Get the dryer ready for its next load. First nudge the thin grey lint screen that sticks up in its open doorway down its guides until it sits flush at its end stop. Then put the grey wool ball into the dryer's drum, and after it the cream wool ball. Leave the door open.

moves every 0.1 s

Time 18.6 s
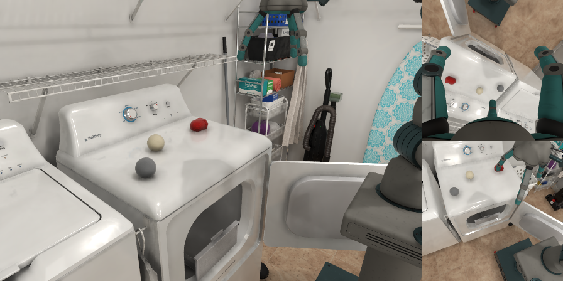C524 R545527461500600500438500422185t500394679i591553679m409553679e643496443

Rt500501500i499500500m501500500
R500509500500503501500t500512500i490494500m510494500
R500524499500508503500
R500539498500513505500t500511499i491495499m509495499
R500552498499517507500t500507499i491495499m509495499
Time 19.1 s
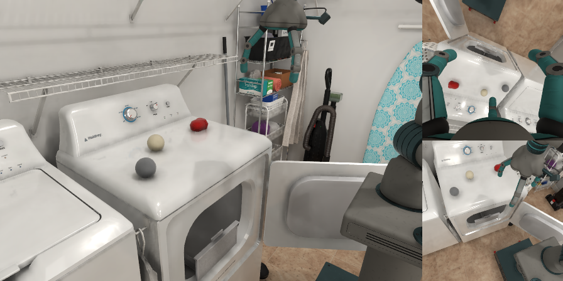C524 R545540461495600500427496432165t500408679i580546679m420546679e649495443

R500559498498519508500t500506500i490494500m510494500
R500561498498520509500t500506500i490494500m510494500
R500562498498520509500t500506500i489494500m511494500
R500562498497520508500t500507500i490494500m510494500
R500561498496520508500t500507500i490494500m510494500
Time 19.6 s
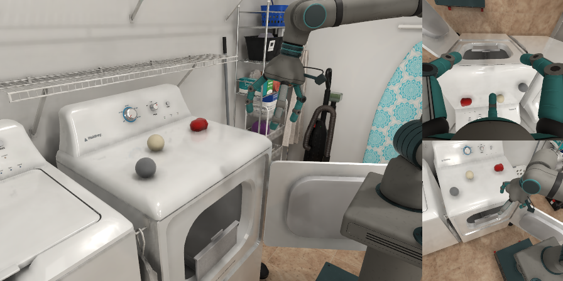C524 R544574459480598500408481465134t500418679i564537679m436537679e663497443

R500561498495520509500t500508500i496497500m504497500
R500562498494519509500t500509500i497498500m503498500
R500562498494519509500t500509500
R500562498494519509500t500500501i494497500m506497500
R499562498493519509500t500507500i484491498m516491498
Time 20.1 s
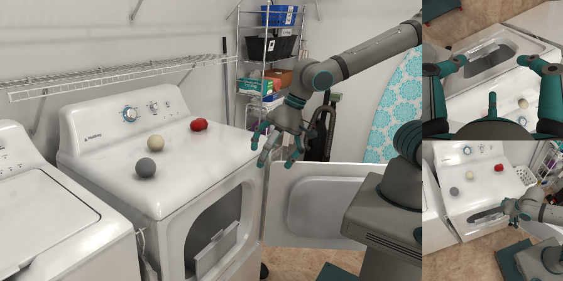C524 R544609458465594499407465503119t500427679i558533679m442533679e666500443

R498562499492519509500t500502500i500501500m500501500
R496561501492519509500i504502500m496503500
R494561502491519510500t500500499
R492560504491518510500t500501500i504502500m496502500
R492555505491517510500
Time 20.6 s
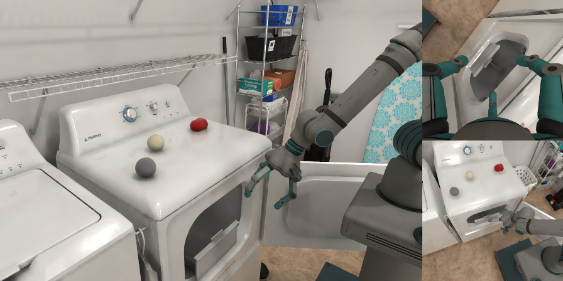C524 R540642459450587500421454541117t500431679i559534679m441534679e649502443

R491549505491515510500e448512501
R491548507491515510500
R491550508491515511500t500499500
R490551508490515513500
R491550509489515514500
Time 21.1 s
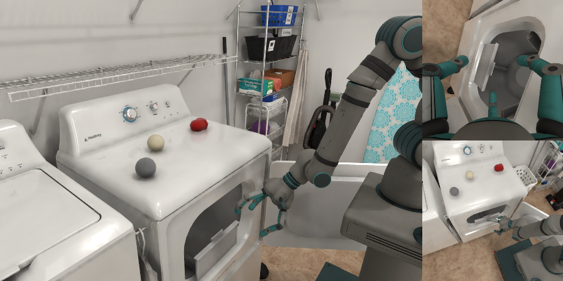C524 R535669463434575501447452570118t500431679i559534679m441534679e619514444

R492549509489514514500
R492548509490513514500
R493545509490512513500
R495536508492510511500
R496526506494507508500
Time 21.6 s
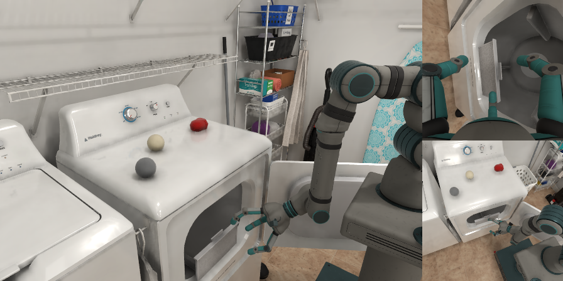C524 R531691468420559505475458587118t500431679i559534679m441534679e594542446

R498514503497503504500
R499505501
R499500500500500501500
hold
hold
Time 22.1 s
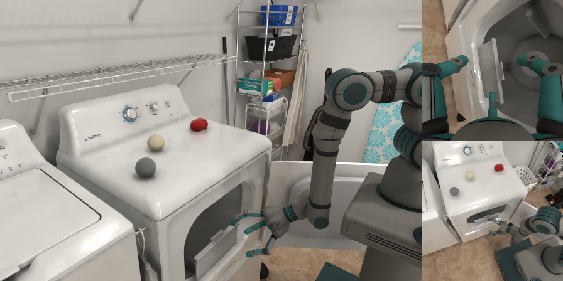C524 R530693468418557505477459588118t500431679i559534679m441534679e592547447

R494501504500505499500
R488502509500510499500
R482502513500516500500
R479502516500520499500
R475502517500522499500
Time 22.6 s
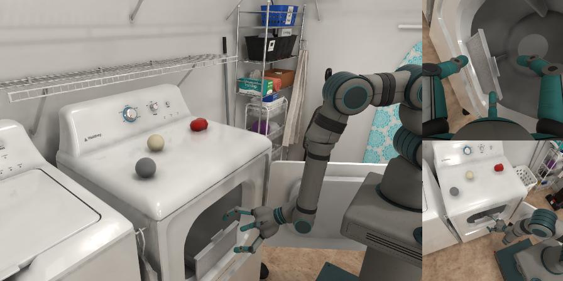C524 R522694476423558526501460591118t500431679i559534679m441535679e589549442

R475502518500523499500
R475502519500523499500
R474503518500521499500
R473505519500514500500
R474507521501506500500
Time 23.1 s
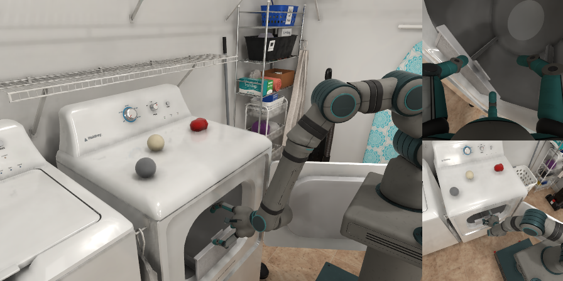C524 R508697487436558551531459586118t500431679i559534679m441535679e581553440

R482511516
R490515509
R496518503
R499519501
R500523500498500499500
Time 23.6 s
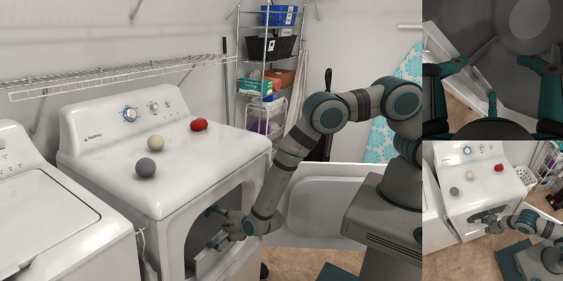C524 R503706490436558551532459586117t500433679i559534679m441535679e577563443

R500529501497500497500t500499500
R500532502497500495500
R500532502497500495500t500498500
R500532501497499495500
R501532501497499495500t500497500m499499500
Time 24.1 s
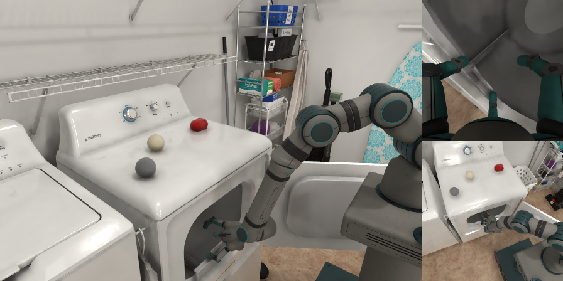C524 R502722491441566547529463588117t500433678i559534679m441535679e573574445

R501530501497500495500
R502527501497500496500
R502522500t500496501m498499501
R502518500499499498500
R502515499
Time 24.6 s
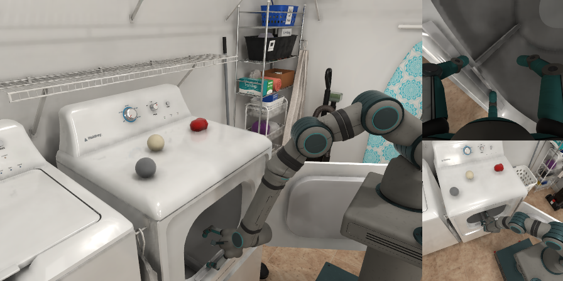C524 R502734491444570545528465589117t500432679i559534679m442535679e571583447

R502513499500500498500m497499500
R502509500t500496500
Rm496498500
Rt500494500m496497500
hold
R503504500t500494500m495497500
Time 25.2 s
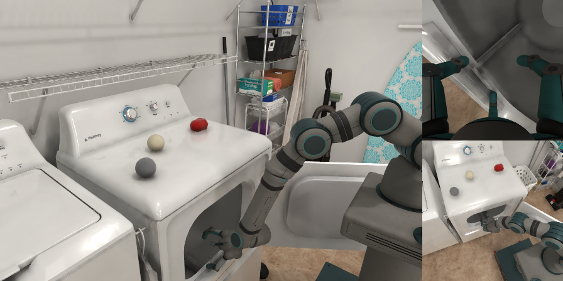C524 R502735491445571544528465590117t500433679i559534679m442535679e571584448

R505492498t500493500
R508478495501498499500t500493501m495497500
R507466489500492500500t500500501m499500500
R510464483500486500500t500506500i495497500m506499500
R513465479500481499500t500512499i489494500m512497500e513460495
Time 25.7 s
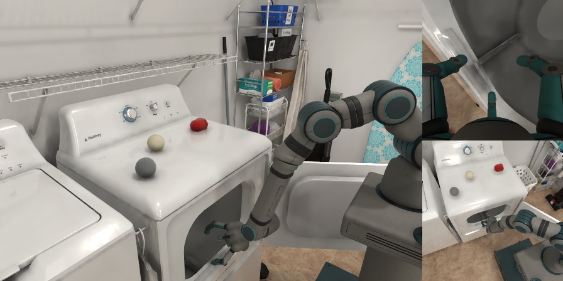C524 R506721485439571535513465593117t500430679i558533679m440532679e575571446

R514464476500478499500t500511499m512496500e514459498
R514463474500477499500t500512500i496498500m510496500
R514464474499477499500t500505500i496498500m504498500
R514461473499479499500t500504500m503498500
R513456472500481498500i497498500m503498500
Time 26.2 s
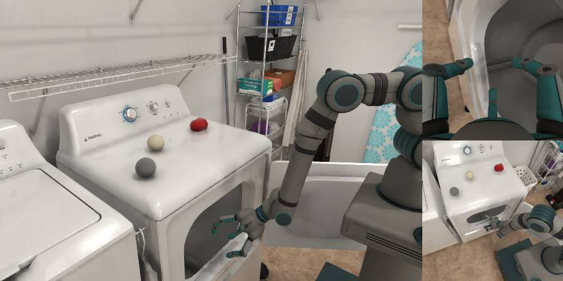C524 R514700470432573508474466590094t500443679i548528679m451528679e586548446

R511450470500486497500t500507499i491495498m510494498
R510446469499491496500t500502500i497498500m503498500
R507442471499493495500t500507499i492495498m508496498
R504440473500494495500t500498501i504502501m495503501
R501439475500494494500
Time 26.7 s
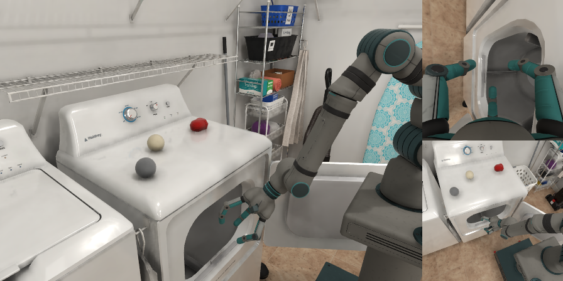C524 R519669454438578498457468585082t500447678i543525678m457525678e607521441

R498438478499495493500t500497501
R495436481500496492500
R492436482501496491500
R489435483501497491500
R485436486500498491500
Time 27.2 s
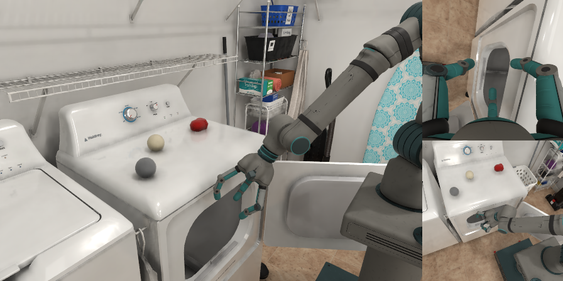C524 R515635445450586495447474581090t500445679i547527679m453527679e631505441

R478437490500498492500
R472440494501499492500
R463445500501501492500
R455452506500502493500
R449463511500503494500
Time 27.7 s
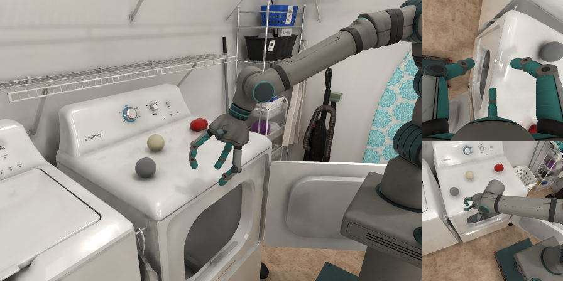C524 R496606444462593496445481581090t500445679i547527679m453527679e626503440

R446472513500503496500
R447482516500503498500
R449487517500504499500
R452491517500504499500
R455493516501503500500
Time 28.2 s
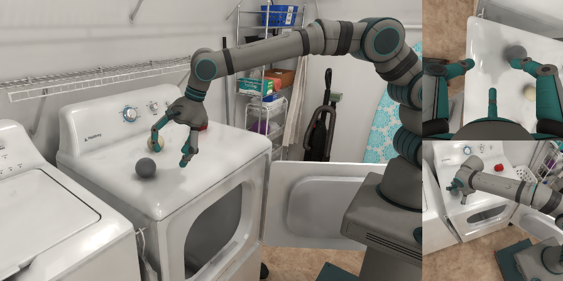C524 R468598453467595498450484585090t500445679i547527679m453527679e599515441

R458494515501502500500
R462495514500502501500
R466495513500502501500
R476496509
R489499504
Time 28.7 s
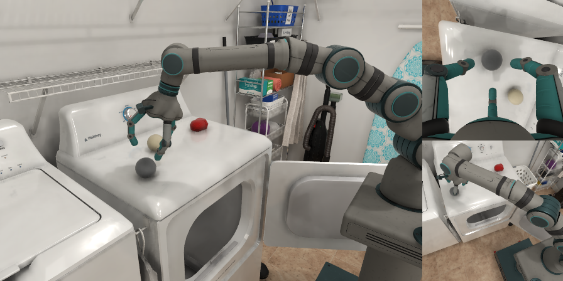C524 R451596459468595500452484586090t500445679i547527679m453527679e580532442

hold
hold
hold
hold
R497511499
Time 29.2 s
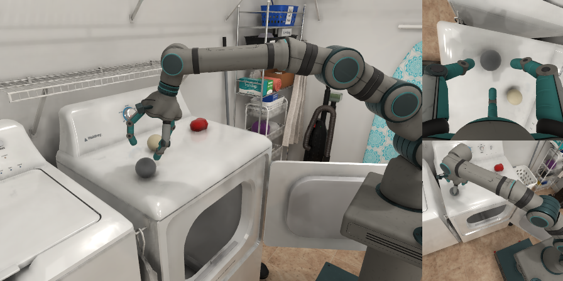C524 R451596459467594500452483586090t500445679i547527679m453527679e580532442

R493524498500500499500t500501500
R491532497t500504499i496497499m505497499
R490531497500500499500t500505500i496498500m504498500
R491527497t500505500i496498500m504498500
R493522498t500504500i496498500m504498500
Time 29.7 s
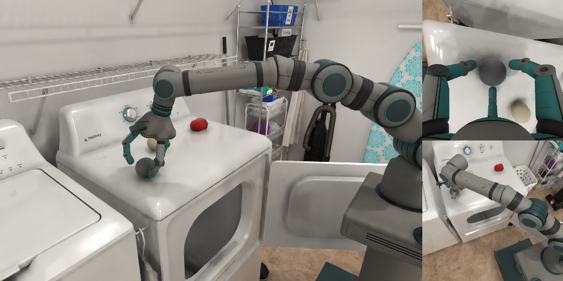C524 R446612457469595500452484586080t500451679i543525679m457525679e574541442

R496510499
R499504500i498499500
R500499500t500504499i496498499m504498499
Rt500504500i497498500m503498500
Ri497498501m503498501
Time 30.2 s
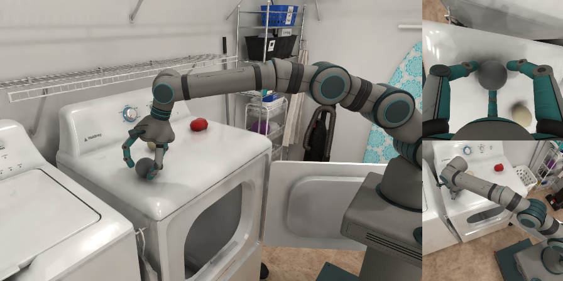C524 R446614457469595500452484586070t500456678i539522678m461523678e573542442

Rt500503501i497498501m503498501
Rt500504500i497498500m503498500
Rt500501500
Rt500504499i494496498m506496498
Rt500501500i498499500m502499500
Rt500505499i494497499m505497499
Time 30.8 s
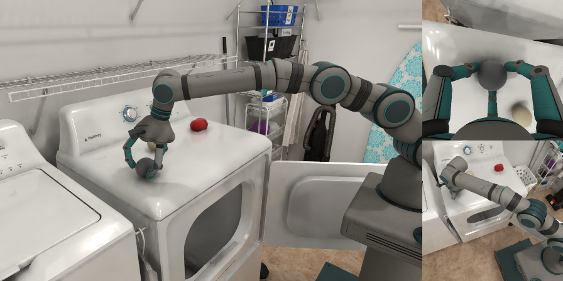C524 R446614457469595500452484586061t500459679i535520678m465520678e573542442

Rt500508498i491495497m509495497
Rt500508497i490494496m510494496
R500498500
R503487500
R507475500t500507498
R514465500m509495497
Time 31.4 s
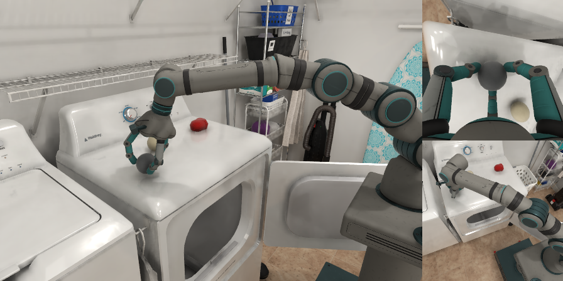C524 R447608457469595500452484586057t500461678i533519678m467519678e575539442

R521465500
R523469500
R520480500
R511490500
hold
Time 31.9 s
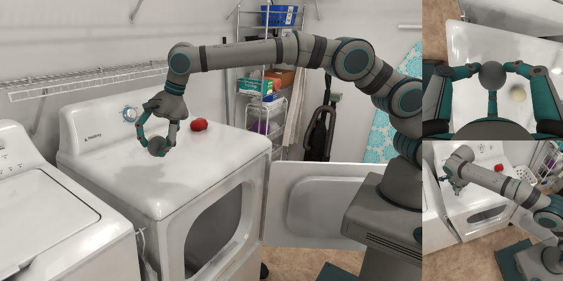C524 R457595458468595500452484586056t500462678i533518677m467519678e585526442

hold
hold
Ri491497497
hold
R507501499
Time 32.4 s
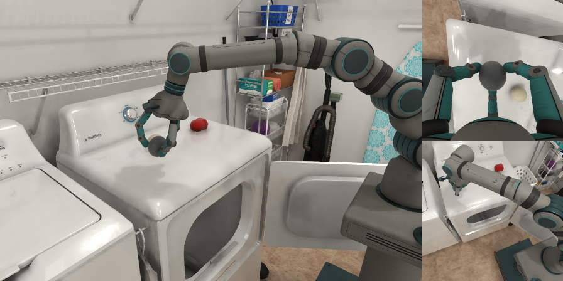C524 R457595457469595500452484586055t500463678i532518677m467519678e585527442

R519503497500499502500
R529504495500499504500
R535505494500499505500
R538507494500499504500
R539507494500499504500
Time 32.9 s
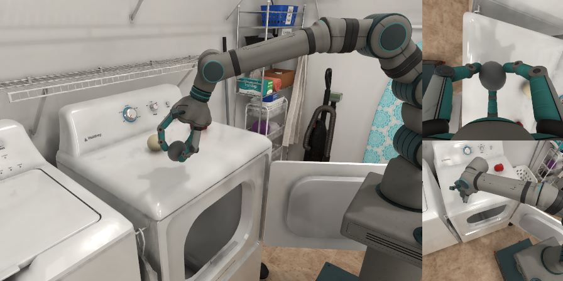C524 R474598455462592499452481585054t500463678i531518677m468519678e603513441

R541508493500498505500
R544509493499498506500
R547511494499499506500
R550516495500499506500
R551521496500499506500i493497498
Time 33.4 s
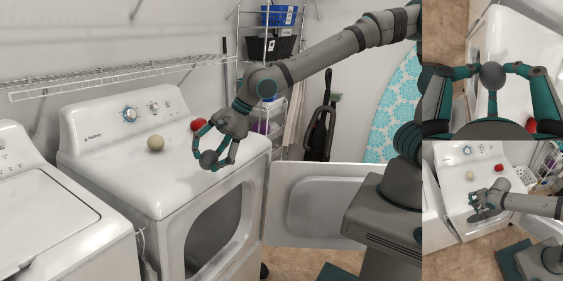C524 R499605452450587497452475584054t500463678i531518677m468518678e630503442

R550530501500500506500m508495497
R548538506499501507500
R542547511499502507500
R534552515500503507500
R527556518500503507500
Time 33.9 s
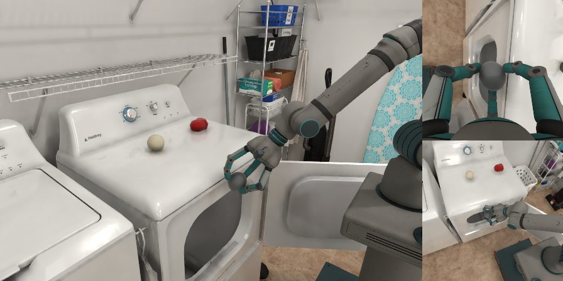C524 R522629457439579499459469586053t500463678i530518677m468518678e645503443

R521557520500504507500e472509502
R517558521500505508500
R515559522501505509500
R512559523501505510500
R509559523501506510500
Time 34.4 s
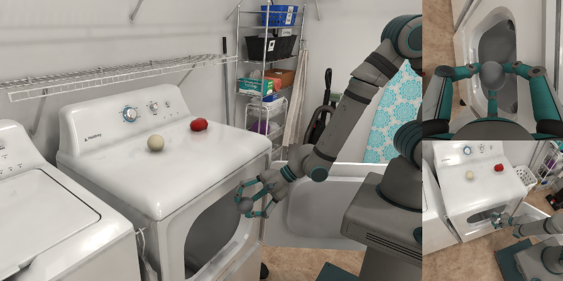C524 R530661469427568505472464589053t500463678i530518677m468518678e623513445

R505556522501506510500
R501552522502505510500
R496548523502505509500i494497498
R491544525502506508500
R485542527501506507500
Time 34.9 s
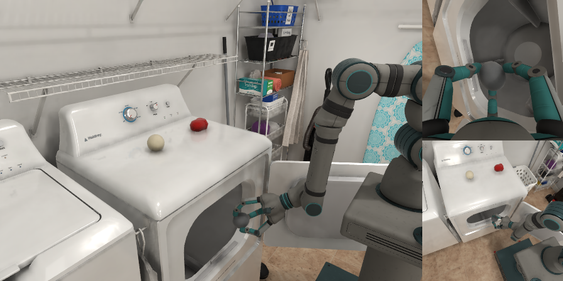C524 R528688482418555514488458590053t500463678i530518677m468518678e597541452

R478539530501506506500
R471536533502506505500
R463534535501506503500
R459533537500506502500
R456531537500505500500i495497498
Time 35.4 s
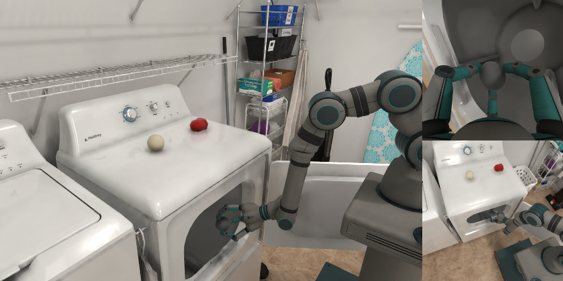C524 R510707501416549524500457590053t500463678i530518677m468518677e585567461

R456532535500504498500
R457533532500503497500
R461535528499503496500
R465535524498503495500
R470536521498502493500
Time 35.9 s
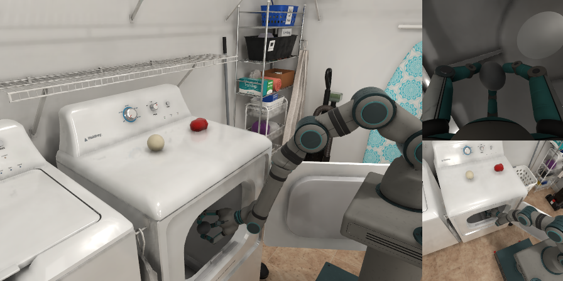C524 R489727517420554527502458591052t500463678i530517677m469518677e579589468

R474537519497502492500
R479537516496502490500
R484538514496501488500
R487537513496501487500
R492535510495501487500
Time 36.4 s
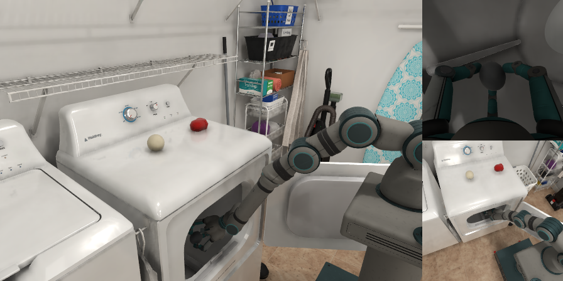C524 R480748525434571525497464593052t500463678i530517677m469518677e577609470

R496531508495501487500
R500528507495501488500
R500523505495501489500
R502520504496501490500e508532499
R502516504497500492500e508530499
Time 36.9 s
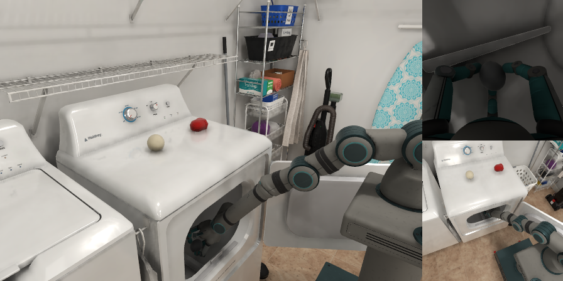C524 R481763527451585519492474596052t500463678i530517677m469518677e579627471

R503513503498500494500t500503499i497499499m504497498e505521500
Rt500501500i499500500m501500500
Rt500498500i502501500m498501500
Rt500496500i504502500m497502500
Rt500490500i509505500m492505500
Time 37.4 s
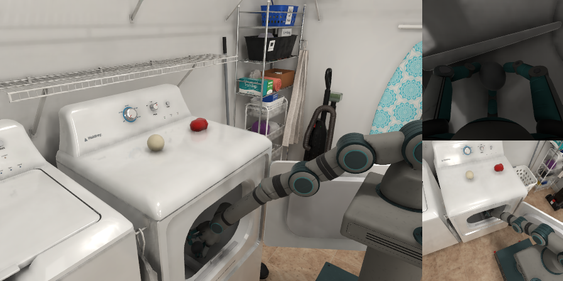C524 R482765528454587518491475596059t500460678i533519678m466519678e580632471

Rt500490501i509505501m491505501
Rt500494501i507504501m493504501
Rt500498501
hold
Ri501501500
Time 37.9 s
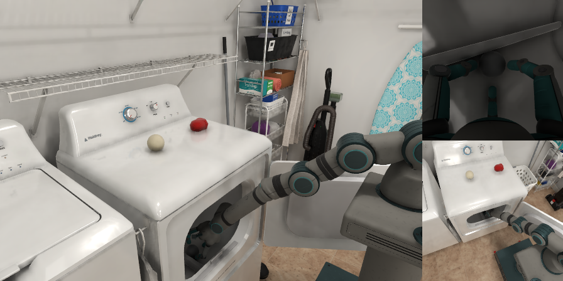C524 R482765528454587518491475596076t500452679i541524678m458524679e580632471

Rt500499500
hold
hold
R498493498501500504500
R497485497502500507500e488469503
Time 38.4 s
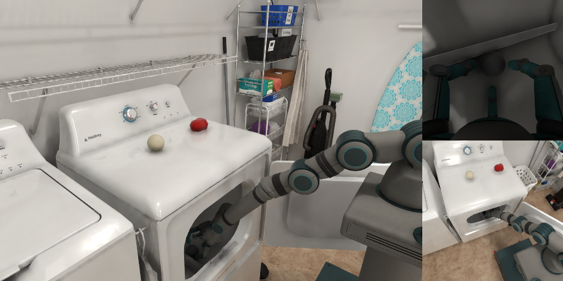C524 R481763527450585519492474596077t500451679i542524678m458524679e580630471

R497478496504499509500e484460504
R498473493505499511500e485458502
R499470491505499513500e489462500
R500467491505499513500
R505465488504498512500
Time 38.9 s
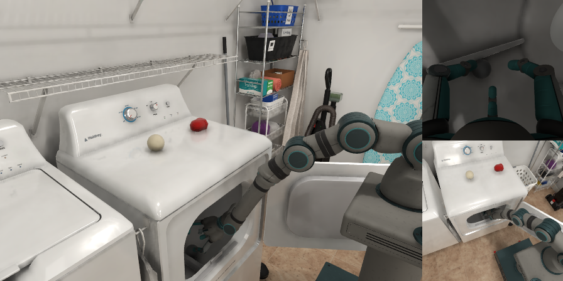C524 R480746523433570525497464593077t500451679i542524678m458524679e573608472

R507462486504498512500
R511461484504498511500t500494500i506503500m494504500
R517461481503498509500
R522461478502498507500m495503500
R528462474501497505500
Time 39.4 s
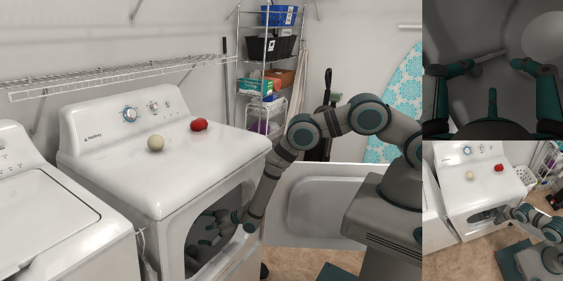C524 R490724513421556525500459591089t500445679i547527679m453527679e573587468

R533464470501497503500
R536467466501496501500
R537468464500495500500
R537469463499495499500
R537469461499494498500
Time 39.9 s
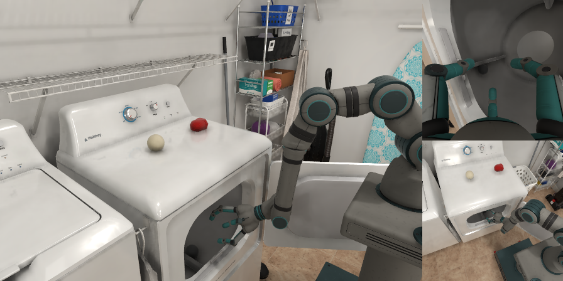C524 R510705493419556519493459591090t500445679i547527679m453527679e578564461

R535467462499494497500
R533465463499494496500
R528461467499493495500
R524458470499493495500
R518454475499495494500e531446485
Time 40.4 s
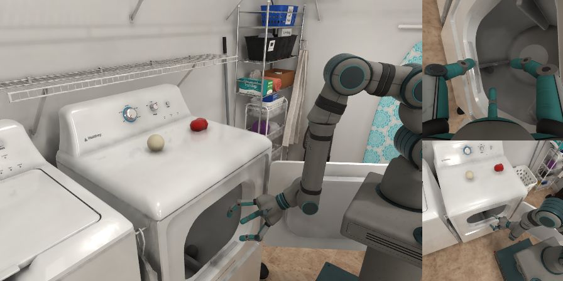C524 R527684475423563510479461590090t500445679i548527679m453527679e590538451

R514452479499495493500e537444487
R510450482499495492500
R507447485499496491500
R504443487499497491500
R500440490499497491500
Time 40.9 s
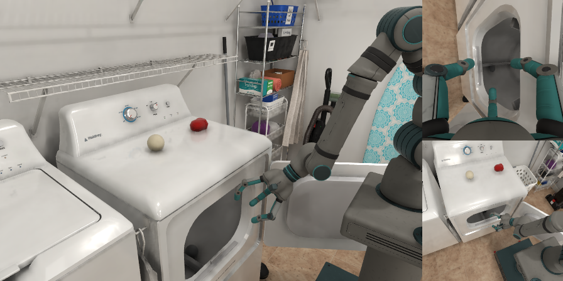C524 R533655466432573504468466588090t500445679i548527679m453527679e619509445

R496438492499498490500
R492436495499499490500
R488436498499499491500
R482437503499500491500
R475440508499502491500
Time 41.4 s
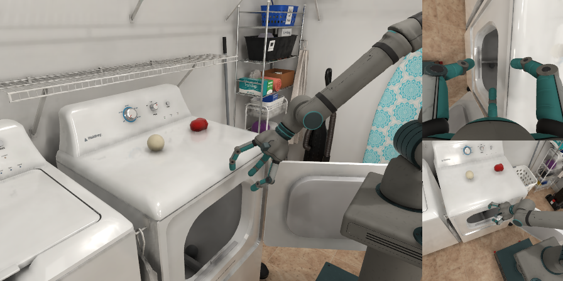C524 R527622465444583502462472588090t500445679i548527679m453527679e648498443

R466446514500503493500
R459453519500504494500
R454463524500504495500
R451471528500504497500
R448480530500505497500
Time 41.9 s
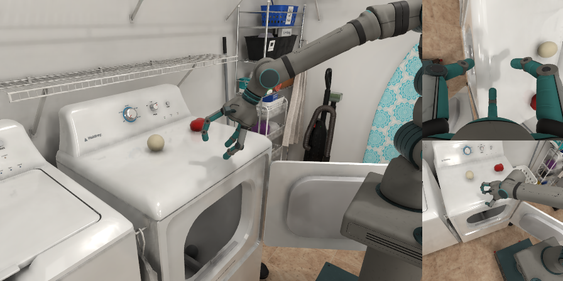C524 R504601477453588505466476591090t500445679i548527679m453527679e635498445

R447486531500505498500
R448491531500504498500
R449493530500504498500
R451496528500503499500
R454497527500503500500
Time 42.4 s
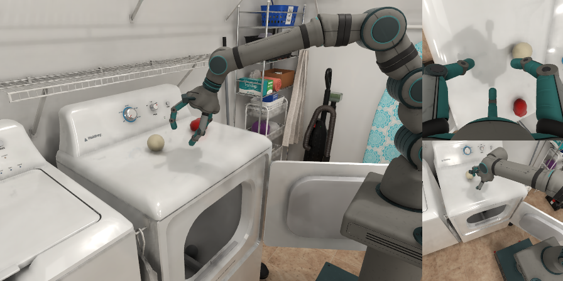C524 R476597494458590508471479593090t500445679i548527679m453527679e606509451

R457497525500503500500
R461498523500502500500
R464499521500502500500
R467498519500502500500
R471498517
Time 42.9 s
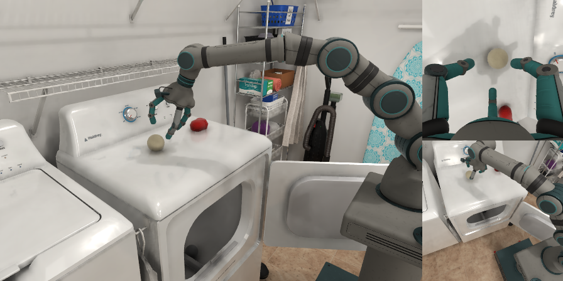C524 R455596505460591509475480595090t500445679i548527679m453527679e584527458

R482498511501501500500
R493499504
R498499500500500501500
R500499500
R500500500
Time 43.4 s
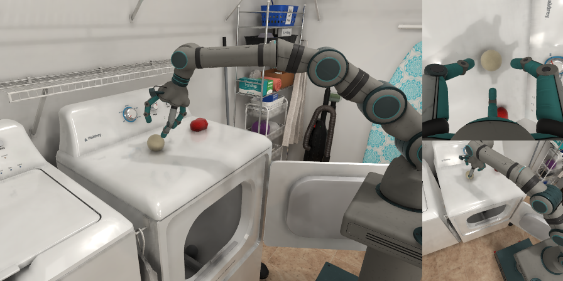C524 R452596507460591509475480595090t500445679i548527679m453527679e579534460

R496508500
R491521500t500504500i497499500m503498500
R488529501t500503500
R487531501500499500500i498499500m502499500
R488527501t500505500i496498500m504498500
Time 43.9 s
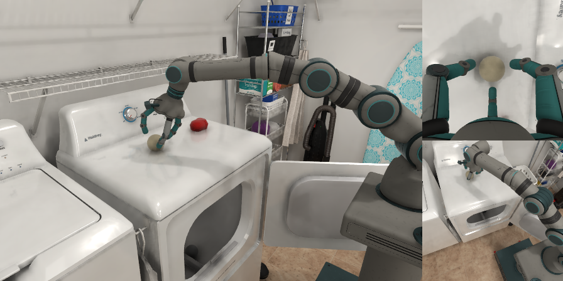C524 R447609507461592509475480595085t500448679i545526679m455526679e574542461

R491522501i496498500m504498500
R494512501i496498500
Rt500503499i497498499m504498499
R500500500t500501500i499499500m501499500
Rt500504500i498498500m502499500
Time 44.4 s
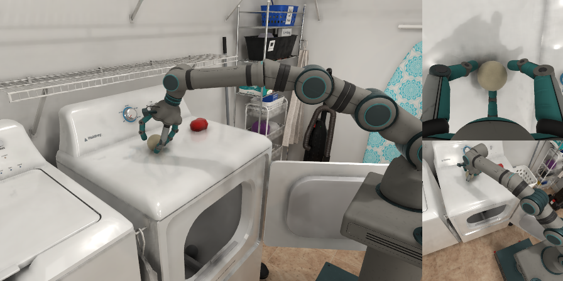C524 R445614508460591509475480595074t500453679i541524678m460523678e572547461

Rt500504501i497498501m503498501
Rt500505500
Rt500504500i496498500m504498500
Ri496498500m504498500
Rt500504499i496498499m504498499
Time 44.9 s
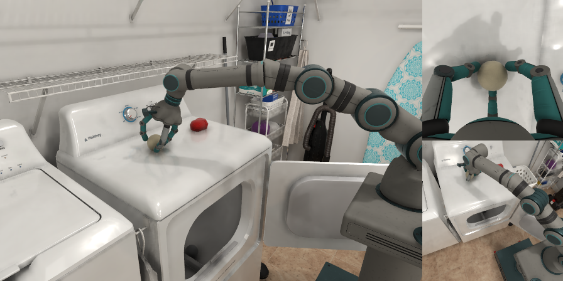C524 R445614508460591509475480595063t500460679i536521679m464521679e572547461

R500499500t500503500i498499500m502499500
R502489499t500505500i496498500m504497500
R505477499t500499500m499500500
R512466497t500499500i500499500
R521465495t500504498i497498498m505497498
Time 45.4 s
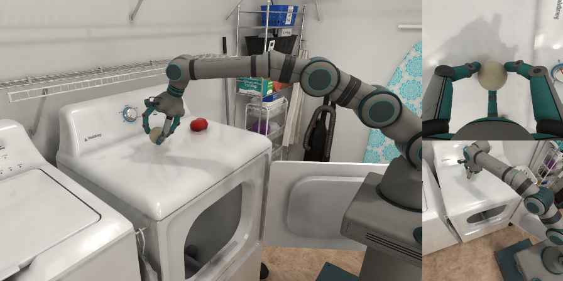C524 R449603507460591509475480595061t500460679i534520679m464520679e575541460

R523468494t500510497i493496497m510494497
R520478495t500512496i489494495m513493495
R512489497i490494496
R505495499m511493496
Rt500509497
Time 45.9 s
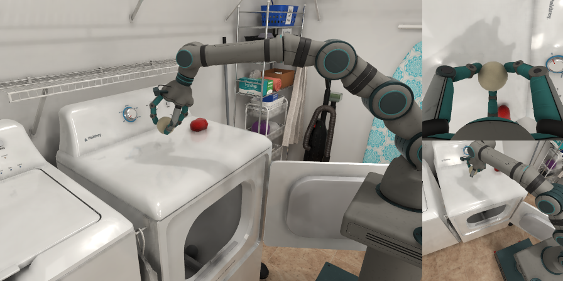C524 R456595505460591509475480595055t500464678i533519678m467519678e583529459

hold
hold
R511500497500501500500
R526500493
R538500489499501500500
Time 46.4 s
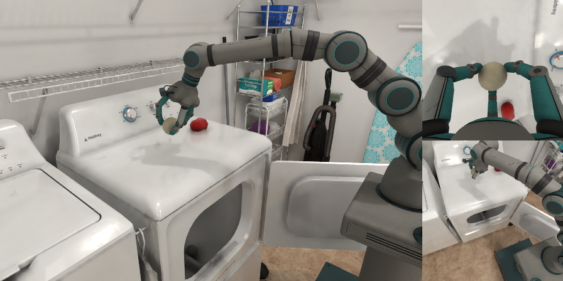C524 R463595503460591509476480595053t500465678i533519678m468518678e588523457

R545502487499502499500i490493497
R549502486499502499500
R552502485499502499500
R555502484498502499500
R559504482498502499500
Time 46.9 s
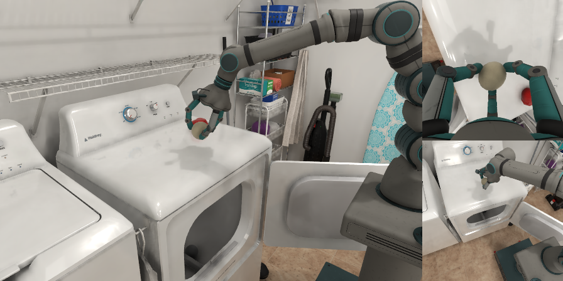C524 R492597495460591508479482596052t500465678i532518678m469517678e613506451

R561506481498502499500
R561510480498503499500
R560514480498503499500
R558520480498502499500
R555527481498503499500
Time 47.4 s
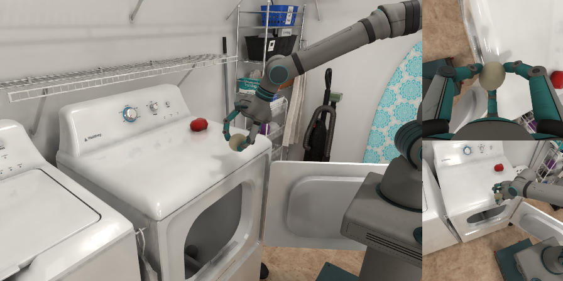C524 R525605484460591508484485598051t500466678i531518678m469517678e643498445

R548536483498503501500e532496493
R541545485498503502500
R533554487498504503500
R524559489498503504500
R515562491498503505500
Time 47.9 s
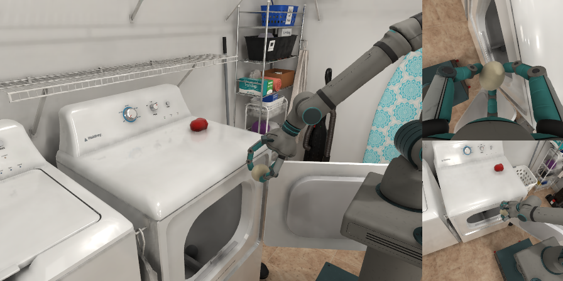C524 R543633477455589507491488599051t500466678i531517678m469517678e651498443

R507563493499503507500
R501565495499503508500
R495565496499503508500
R489562497499502508500t500506498i491495496m508497497
R485560498499502508500
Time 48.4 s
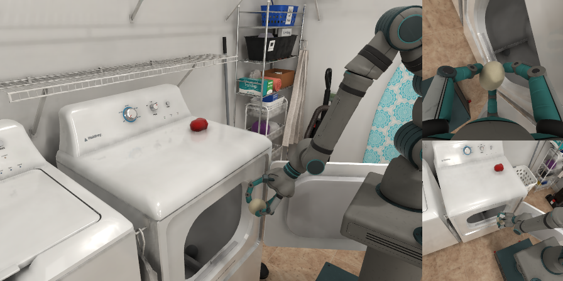C524 R541668475444582508498490599050t500466678i531517678m469517678e619508447

R479557500498502508500
R474554502498502508500
R468551504499503508500
R463548505499503507500
R457545507499503506500
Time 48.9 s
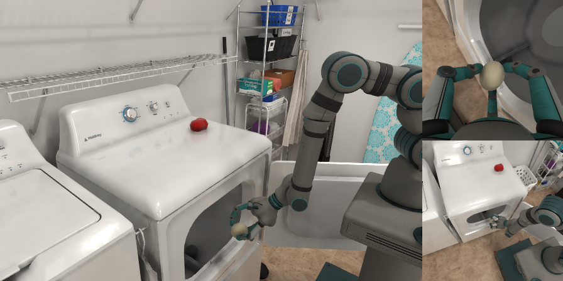C524 R524696476434575508504493600050t500466678i530517678m469517678e589536451

R452542509499503504500
R447539510498503503500
R445536512498503502500
R445534513498503500500
R445534514498503499500
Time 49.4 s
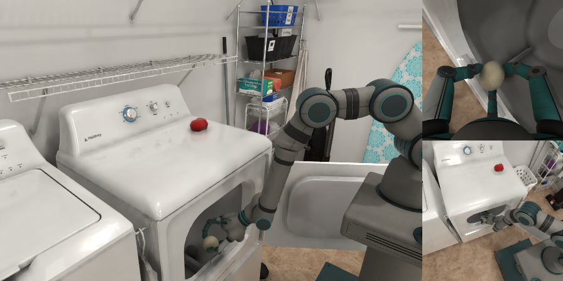C524 R495717482432573509510497599050t500466678i530517677m469517678e574562454

R447533513498502498500
R452531512498502496500
R456530511499502496500
R462529508499501495500
R468529505499501495500
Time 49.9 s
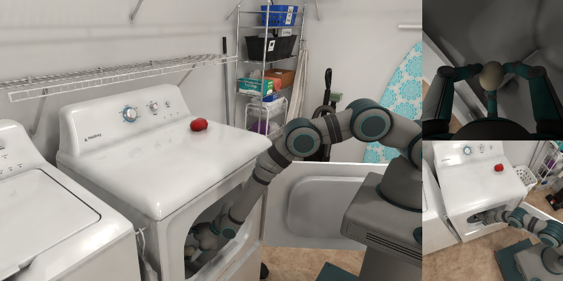C524 R472735487438578509513499599050t500466678i530517677m469517678e567586456

R471528504499501495500
R477529502498501495500
R481528500499500495500
R486528497499499495500
R489526496499499496500
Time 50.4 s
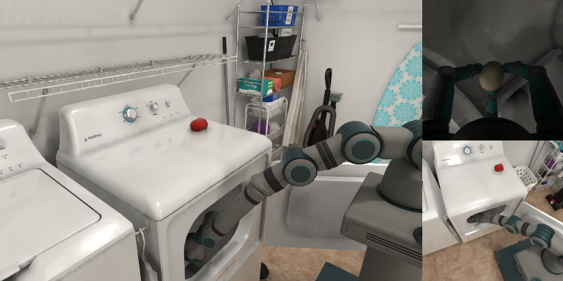C524 R462751487447584507514500599050t500466678i530517677m469517678e568611455

R492524495499499496500
R496519495500499497500t500504499i495497498m505497498
R498509497t500501500i499499500m501499500
R499502500t500498500i501501500m499501500
Rt500497500i503502500m497502500
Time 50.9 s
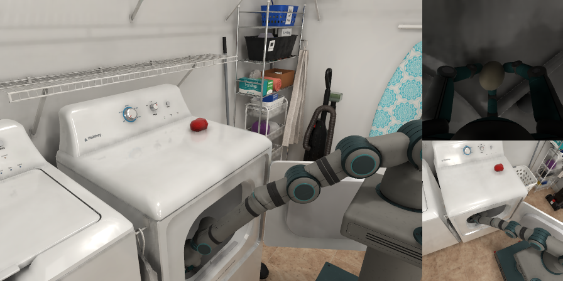C524 R460758485450586507513500599053t500464678i532518678m468518678e572626453

Rt500493500i506503500m494504500
Rt500488500i511507500m489507500
Ri509506501m492505501
Ri506504501
Rt500498501
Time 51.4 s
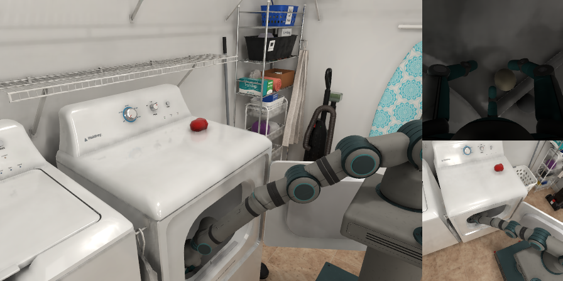C524 R460758485449586507513500599077t500452678i542524679m458524679e572626453

hold
hold
hold
hold
hold
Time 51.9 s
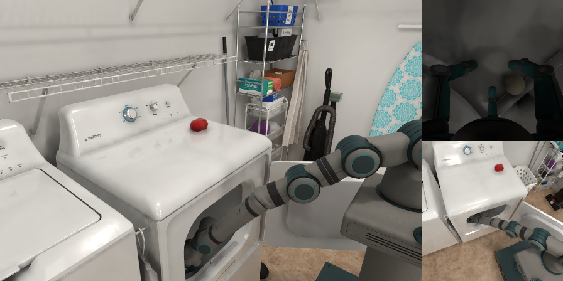C524 R460758485449586507513500599078t500452679i542524679m458524679e572626453

R503492504500501501500
R507483508500502501500
R508478510500502502500e485456507
R511478507501501504500e486454507
R513475505501501506500
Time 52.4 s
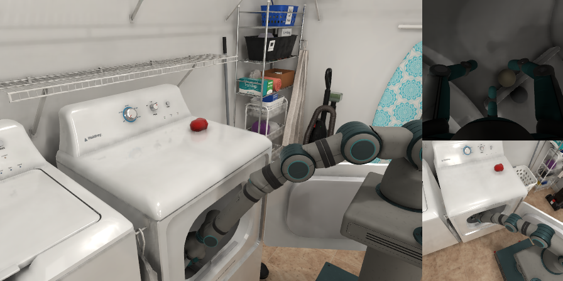C524 R465748489445583508515500599078t500452679i542524679m458524679e566609456

R513472505501501507500
R515472504501501507500t500493500i506503500m494504500
R522470500501500506500t500481500i516509500m484510500
R527468495501500506500t500477500i520511500m480512500
R532466492501500505500i515509500
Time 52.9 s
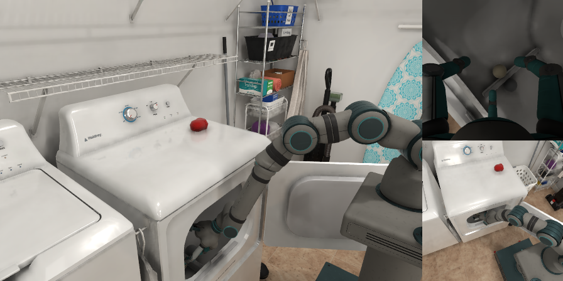C524 R476730489435575510516500599115t500432679i558533679m442534679e566585457

R539466489501499504500
R544466488
R549468487500499502500
R551469487500499503500
R553472487501499503500
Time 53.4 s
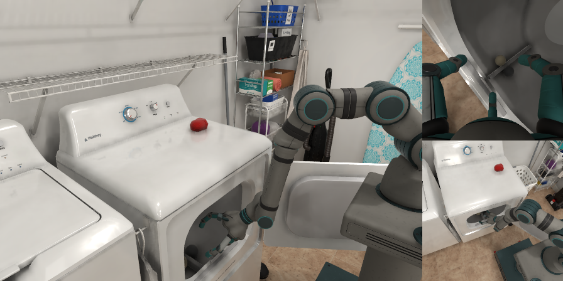C524 R502712482430571510515500599125t500428679i562536679m438536679e572561455

R553473487501499503500
R554474487
R553473488500499502500
R552473489500499503500
R549477491e512479497
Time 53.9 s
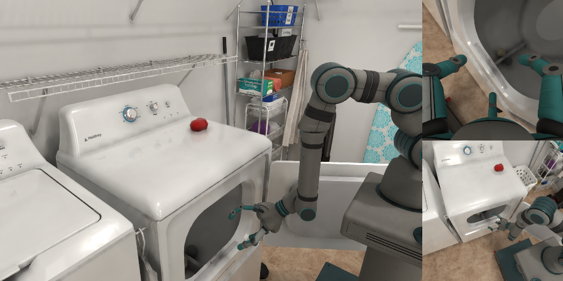C524 R532696476427568510513500599125t500428679i562536679m437536679e582544452

R539482492500500501500
R526487495
R511494498
hold
hold
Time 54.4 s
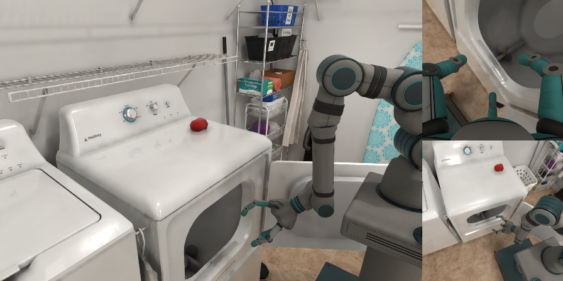C524 R541692475427567510513500599125t500428679i562536679m437536679e586539451

hold
R500500500
hold
hold
hold
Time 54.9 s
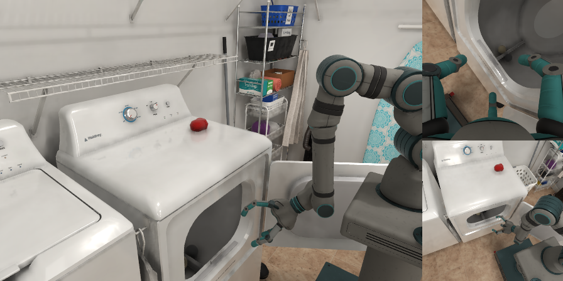C524 R541692475427567510513500599125t500428679i562536679m437536679e585539452

hold
hold
hold
hold
hold
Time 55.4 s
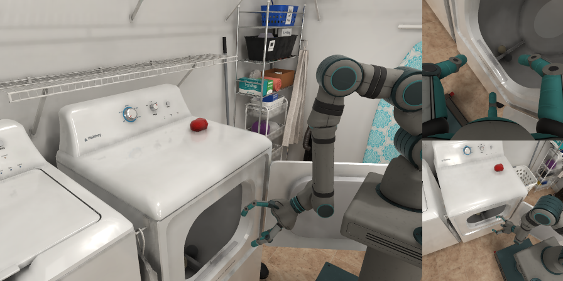C524 R541692475427567510513500599125t500428679i562536679m437536679e585539452

done
